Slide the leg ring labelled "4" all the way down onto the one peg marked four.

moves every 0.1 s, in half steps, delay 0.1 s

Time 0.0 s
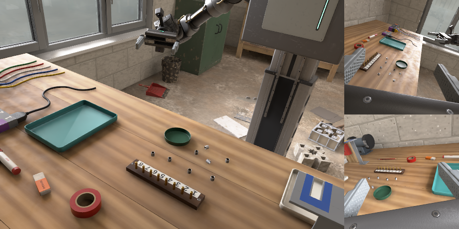C531 R494563459485507401401497515110e518578586 L605542355407507535535496594110e716550377

hold
R504502493502498501500
R510504481507492502500
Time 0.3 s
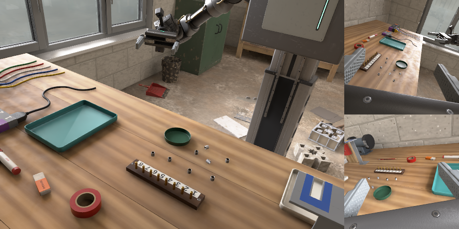C531 R494563459485507401401497514110e518578586 L605542355407507535535496594110e716550377

R515506468512486505500
R520508454516482506490
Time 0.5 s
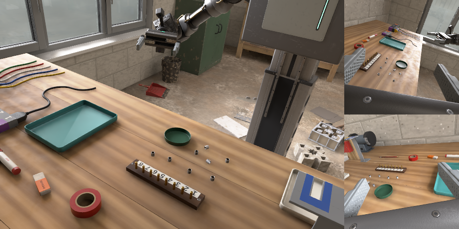C531 R495564457489510401401496511110e516578584 L605542355407507535535496594110e716550377

R527512442519478510500
R531514435521474511491
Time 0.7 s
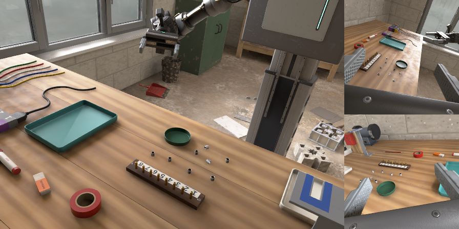C531 R497565452495515401400492504100e510576580 L605542355407507535535496594110e716550377

R533518432523472511500
R533518432526472512491
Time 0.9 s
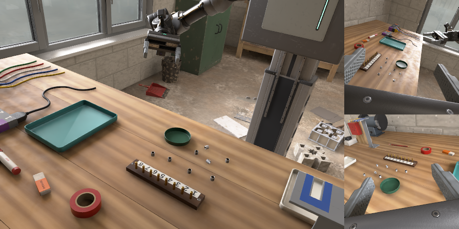C531 R501566445503523403401488494091e503573573 L605542355407507535535496594110e716550377

R533520432526472512500
R531522433526472512491
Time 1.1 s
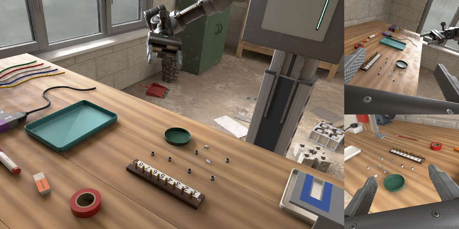C531 R504568437512531406403485483082e496571563 L605542355407507535535496594110e716550377

R531524433525472510500
R531526433525472510490
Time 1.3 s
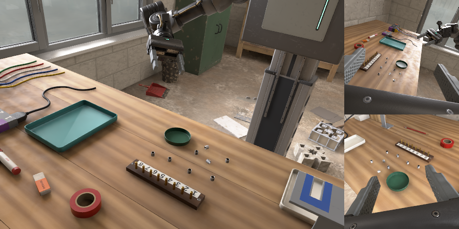C531 R507571431519540410406483472073e491569552 L605542355407507535535496594110e716550377

R533528434525472510500
R532530437524472513491
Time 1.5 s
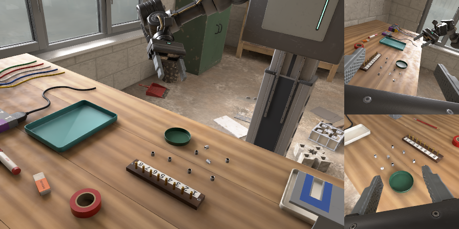C531 R510574423526548416410482461063e488567539 L605542355407507535535496594110e716550377

R532532437524472513500
R532534437526472512491e495456386
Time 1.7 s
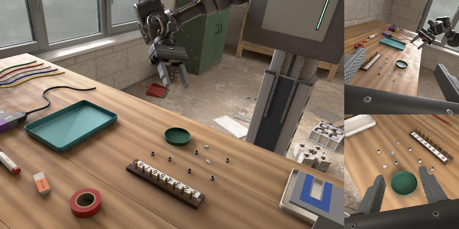C531 R514577417532556424415482451054e487564528 L605542355407507535535496594110e716550377

R530538439526474512500e494440392
R528540439524474513490e497430398
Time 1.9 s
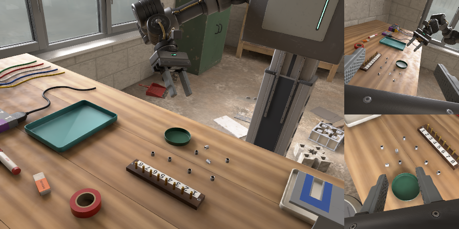C531 R517581410537564433421483441045e487560516 L605542355407507535535496594110e716550377

R527546444523474511500e509436395
R528548446523472511493e521436392
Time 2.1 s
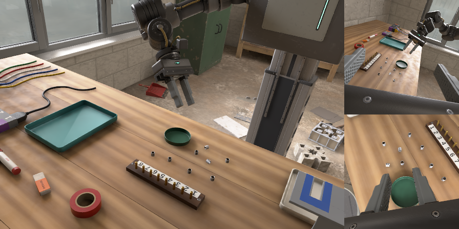C531 R520585404540571442428485433035e486554505 L605542354407507535535496594110e716550377

R527554450526472512500e533436391
R526556454524472513500e543434389
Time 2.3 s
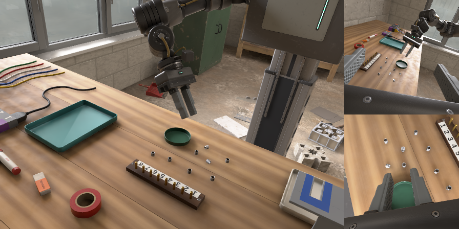C531 R523591399543577452436489424028e488547494 L605542355407507535535496594110e716550377

R524556463521476511500e549442397
R520554472519478512500e556450408
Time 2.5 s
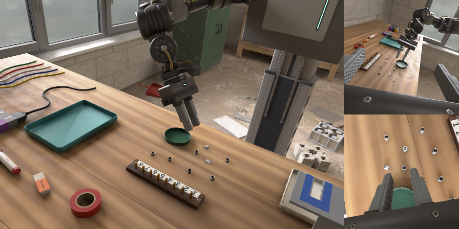C531 R526597394544582464444493417028e493540483 L605542354407507535535496594110e716550377

R514548480517482510500e558462420
R511540487512486507500e552478442
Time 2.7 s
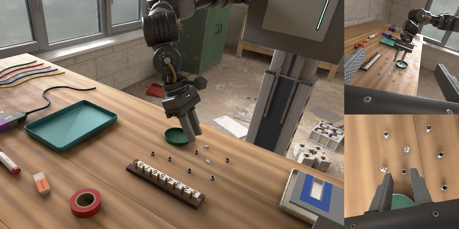C531 R528602391543586473451497413028e499535473 L605542354407507535535496594110e716550377

R508532492507492504500
R505524497
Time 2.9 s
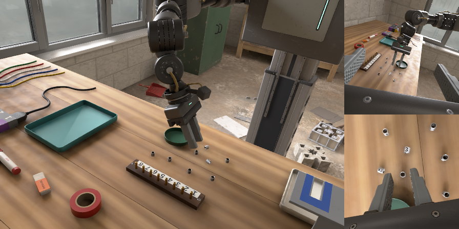C531 R529606390542588478455500411028e504533466 L605542354407507535535496594110e716550377

R502516500
hold
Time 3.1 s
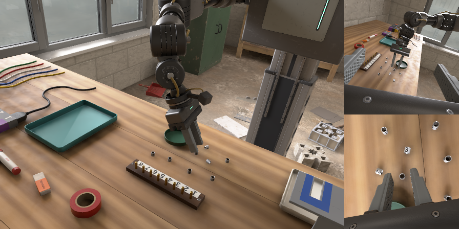C531 R529608390542588479455500411028e507533464 L605542354407507535535496594110e716550377

hold
hold
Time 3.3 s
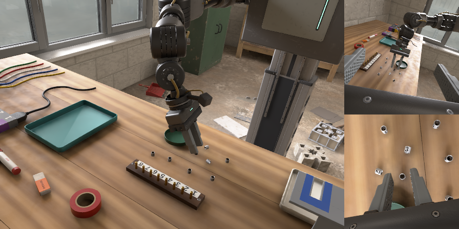C531 R529609390542588479455500411028e507533464 L605542355407507535535496594110e716550377

R503508497500500500495
R507514496500500500490
R506516499
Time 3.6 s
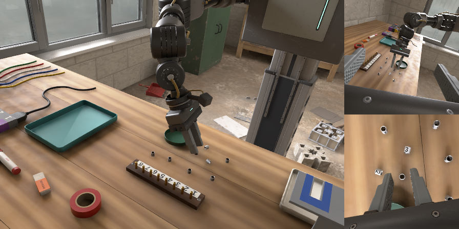C531 R530609390542588479455500411028e507534464 L605542355407507535535496594110e716550377

R502510500
R500506500
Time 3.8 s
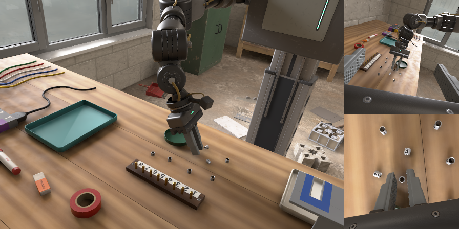C531 R530611389542588479455500411018e508535463 L605542354407507535535496594110e716550377

hold
hold
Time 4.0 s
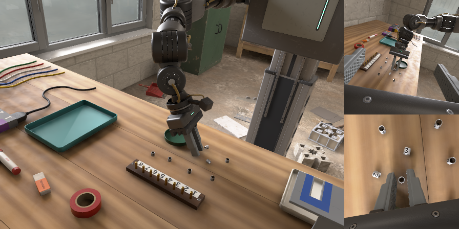C531 R530612389542588479455500411018e509535463 L605542354407507535535496594110e716550377

R500500502500500500490
hold
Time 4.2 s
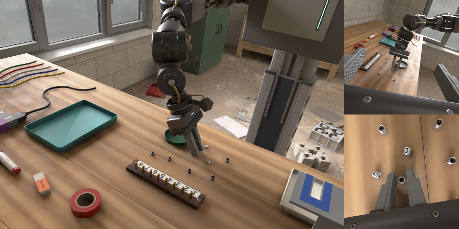C531 R530612389542588479455500411018e509535463 L605542354407507535535496594110e716550377

hold
R500498500
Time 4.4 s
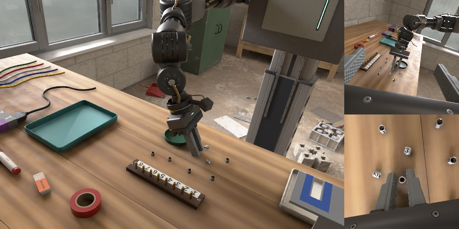C531 R530612389542588479455500411010e508535463 L605542354407507535535496594110e716550377

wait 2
R500498500500500500497
R500482498
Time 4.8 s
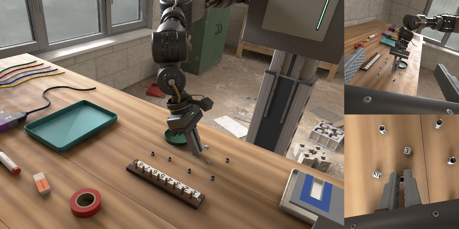C531 R530612389542588479455500411010e508535463 L605542354407507535535496594110e716550377

R497466497
R491452488
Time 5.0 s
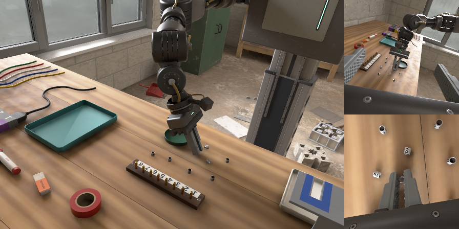C531 R530611389542588479455500411009e508534463 L605542354407507535535496594110e716550377

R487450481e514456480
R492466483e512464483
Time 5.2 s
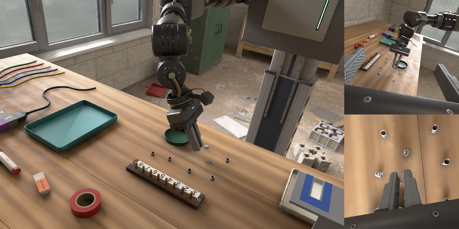C531 R530606388542588479455500411009e508531463 L605542355407507535535496594110e716550377

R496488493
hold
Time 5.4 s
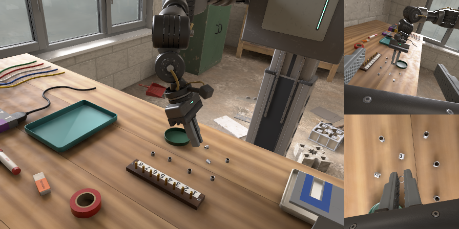C531 R529602386542588479455500411009e510527461 L605542355407507535535496594110e716550377

hold
R495496495500510500500
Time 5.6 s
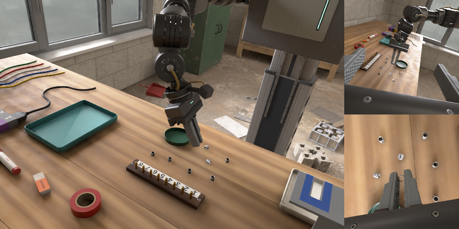C531 R528602386542588479455500411009e510527460 L605542354407507535535496594110e716550377

R493494487500522500500
R487490481500532500500
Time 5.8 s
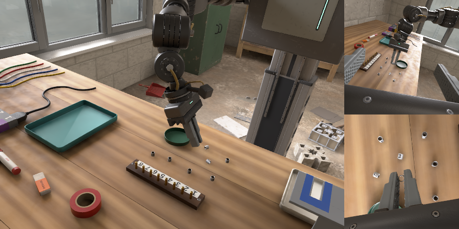C531 R528601386541588478453500412009e510527461 L605542355407507535535496594110e716550377

R484490475500536500500
R481490472500540500500
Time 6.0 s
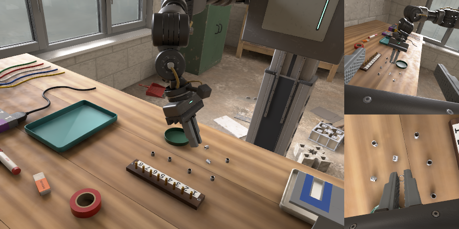C531 R527601384539588474444500417009e508527462 L605542354407507535535496594110e716550377

R481492472500540500500
R481494472498540500500
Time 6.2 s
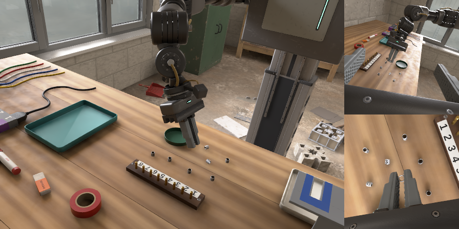C531 R525600381535588469433500426009e507528463 L605542355407507535535496594110e716550377

R481494472498540500500
R481496474500540500500
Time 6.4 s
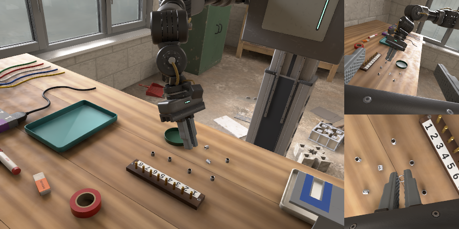C531 R523599378530588464423500436009e507529463 L605542354407507535535496594110e716550377

R481496472500540500500
R481498472500540500500
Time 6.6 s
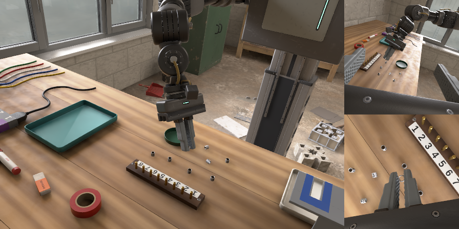C531 R521598375524588460414500448009e507530463 L605542355407507535535496594110e716550377

R481498472498540500500
R481498472500542500500
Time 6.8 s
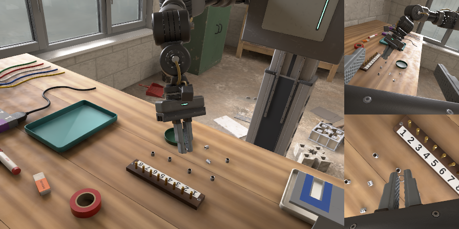C531 R519598372519588457408500461009e508530462 L605542355407507535535496594110e716550377

R481500474500540500500
R481500472500540502500
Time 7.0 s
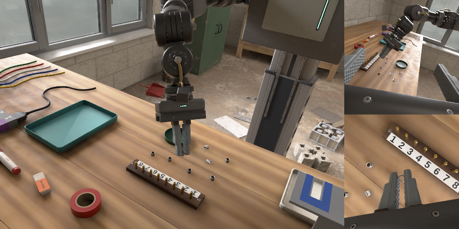C531 R517598369512588455403501475009e510531461 L605542355407507535535496594110e716550377

R481502472500540502500
R481502472498540500500
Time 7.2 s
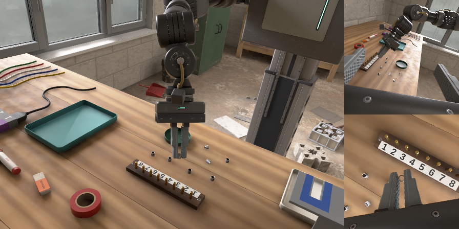C531 R515598366506588454401500489009e512530459 L605542355407507535535496594110e716550377

R481504474498540500500
R481506474500542502500
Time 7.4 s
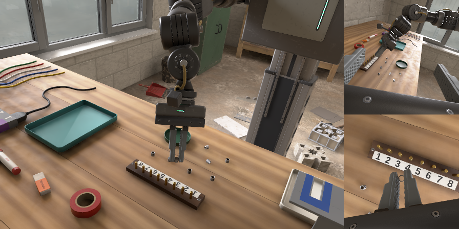C531 R513598363499588453400500503009e516530457 L605542354407507535535496594110e716550377

R481508474500540502500
R485506473498536500500
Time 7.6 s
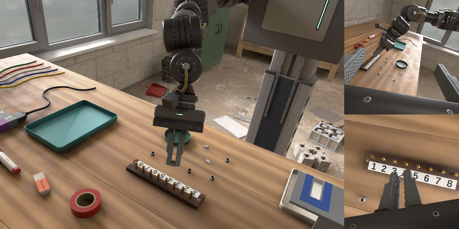C531 R511599361492588454402500518009e521530453 L605542355407507535535496594110e716550377

R484506477498532500500e590492457
R490510486499526502500e568498469
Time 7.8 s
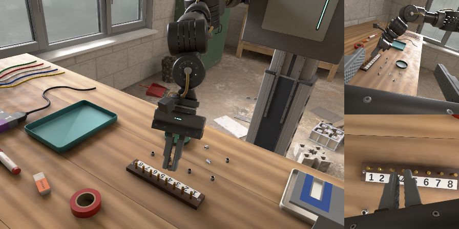C531 R509600358486588455405501531009e529529449 L605542354407507535535496594110e716550377

R498524500504520501500e524512490
R496510499500512502500
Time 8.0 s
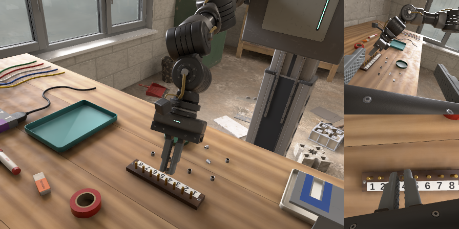C531 R509601356481588456408501540009e537529445 L605542354407507535535496594110e716550377

hold
hold
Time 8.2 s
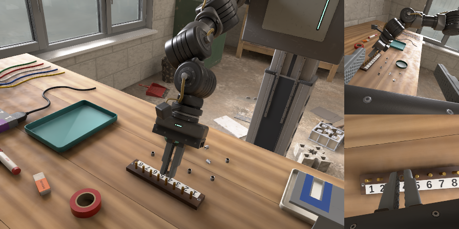C531 R508602356479588458411500545009e537530446 L605542354407507535535496594110e716550377

hold
hold
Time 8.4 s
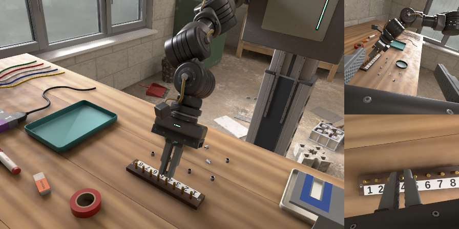C531 R508602356478588458411500545009e537531446 L605542355407507535535496594110e716550377

R500500500
R500502500
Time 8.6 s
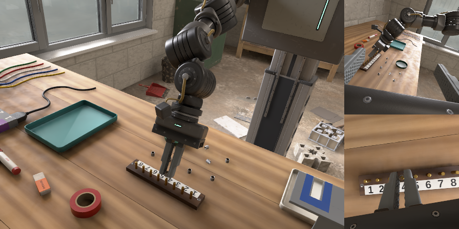C531 R508602356478588458411500545009e537531446 L605542354407507535535496594110e716550377

R500506500e500504500
R502508500e496508501
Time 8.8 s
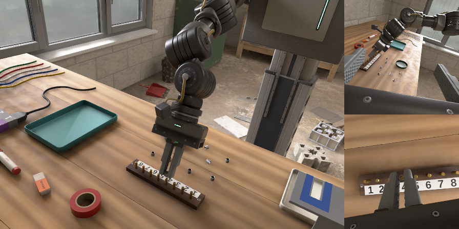C531 R508602356478588458411500545009e537531446 L605542355407507535535496594110e716550377

R502508500e493512504
R500510500e495512503
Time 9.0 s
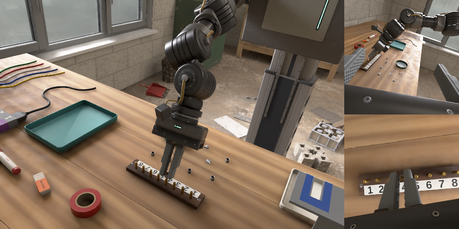C531 R508603356479588458411500545009e537532446 L605542355407507535535496594110e716550377

R500514500e495514503
R500516500e497516505
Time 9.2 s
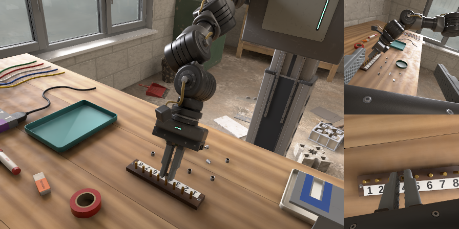C531 R508604356478588458411500545009e536533447 L605542354407507535535496594110e716550377

R500516500e499516504
R500516500e499514502
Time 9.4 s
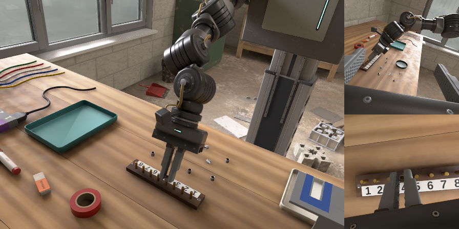C531 R508606356478588458411500545009e536534447 L605542354407507535535496594110e716550377

R500514500e499512502
R500508500e500508502
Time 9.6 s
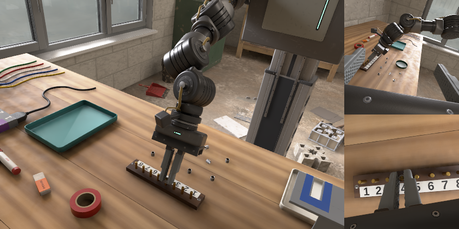C531 R508608356478588458411500545009e536536447 L605542355407507535535496594110e716550377

Re499506502
R500502500
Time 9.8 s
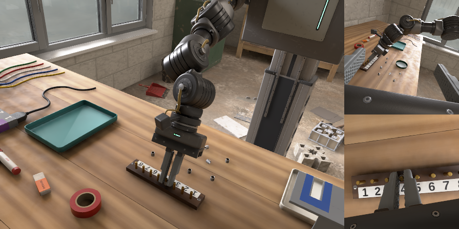C531 R508609356478588458411500545009e536537448 L605542354407507535535496594110e716550377

hold
hold
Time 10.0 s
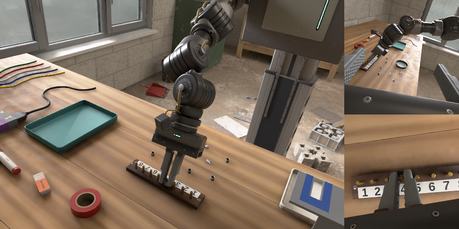C531 R508609356478588458411500545009e535537448 L605542355407507535535496594110e716550377

R500500500500500500504
hold
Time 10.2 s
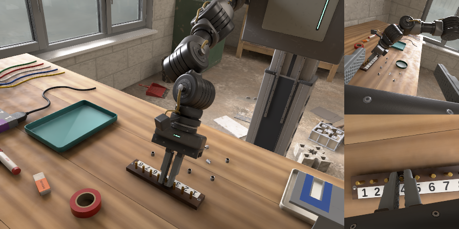C531 R508609356478588458411500545009e535537448 L605542354407507535535496594110e716550377

hold
hold
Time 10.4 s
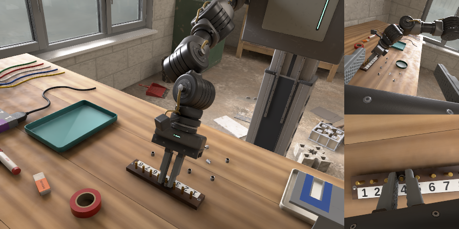C531 R508609356478588458411500545013e536537448 L605542354407507535535496594110e716550377

R500494502e495502503
R500486502e487506507
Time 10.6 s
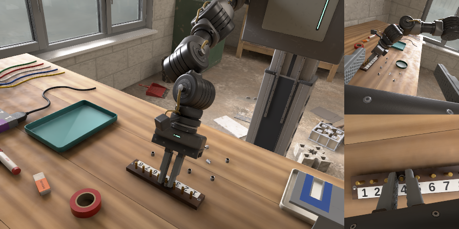C531 R508609356478588458411500545013e536537448 L605542355407507535535496594110e716550377

R499474502e480504509
R499460502e478500510
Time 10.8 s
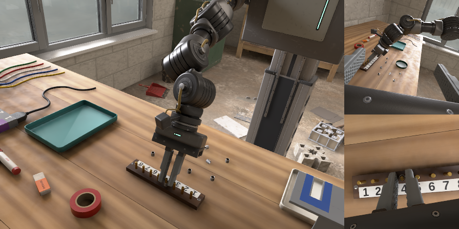C531 R508608356478588458411500545013e534537448 L605542354407507535535496594110e716550377

R500444502500500498533e477488508
R501430504e477482508
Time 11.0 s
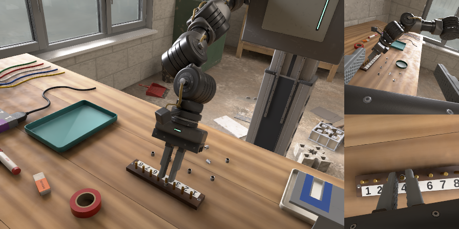C531 R508604356478588458411500545013e532538449 L605542354407507535535496594110e716550377

R502422510500500500540e477478508
R508420515500500500540
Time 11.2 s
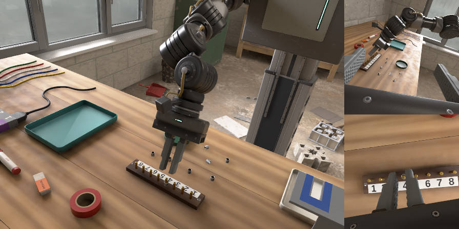C531 R508597356479588458411500545019e529536450 L605542354407507535535496594110e716550377

R509426520502500500540
R512438522502500500540
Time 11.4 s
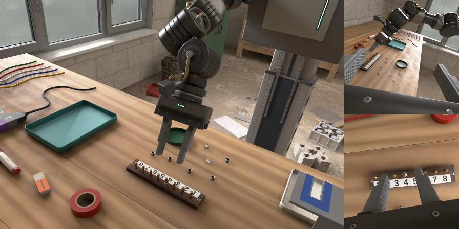C531 R509589358479588457411500545047e526534451 L605542354407507535535496594110e716549377

R509454518502500500540
R505476511500500500534
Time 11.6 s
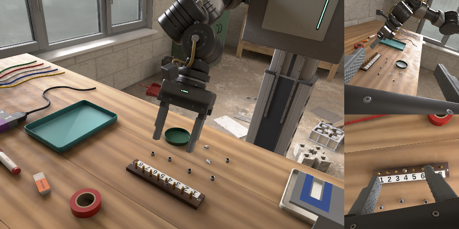C531 R510582360479588458411500545076e525532452 L605542355407507535535496594110e716549377

hold
hold
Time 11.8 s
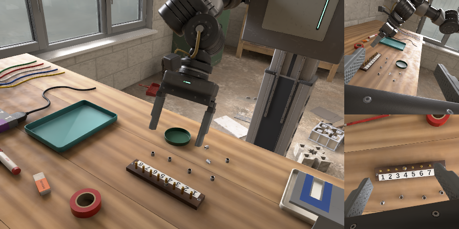C531 R511579361478588458411500545105e524531452 L605542355407507535535496594110e716549377

hold
hold
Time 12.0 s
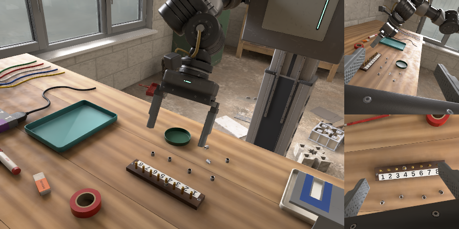C531 R511579361478588458411500545110e524531452 L605542355407507535535496594110e716549377

hold
hold
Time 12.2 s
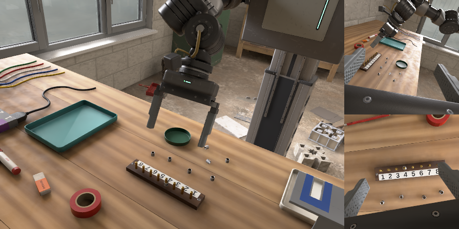C531 R511579361479588458411500545110e524531452 L605542354407507535535496594110e716549377

hold
hold
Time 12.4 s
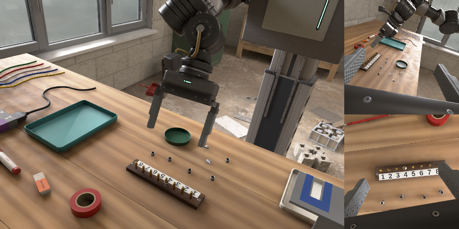C531 R511579361479588458411500545110e524531452 L605542355407507535535496594110e716549377

hold
hold
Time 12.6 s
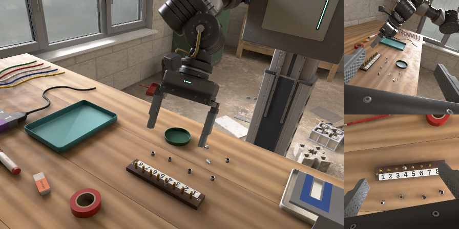C531 R511579361479588458411500545110e524531452 L605542354407507535535496594110e716549377

hold
hold
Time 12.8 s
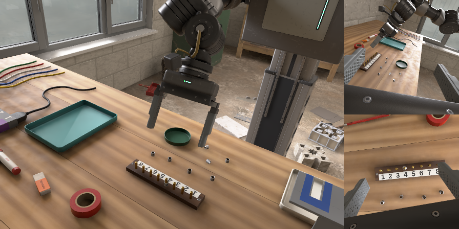C531 R511579361479588458411500545110e524531452 L605542354407507535535496594110e716549377

done
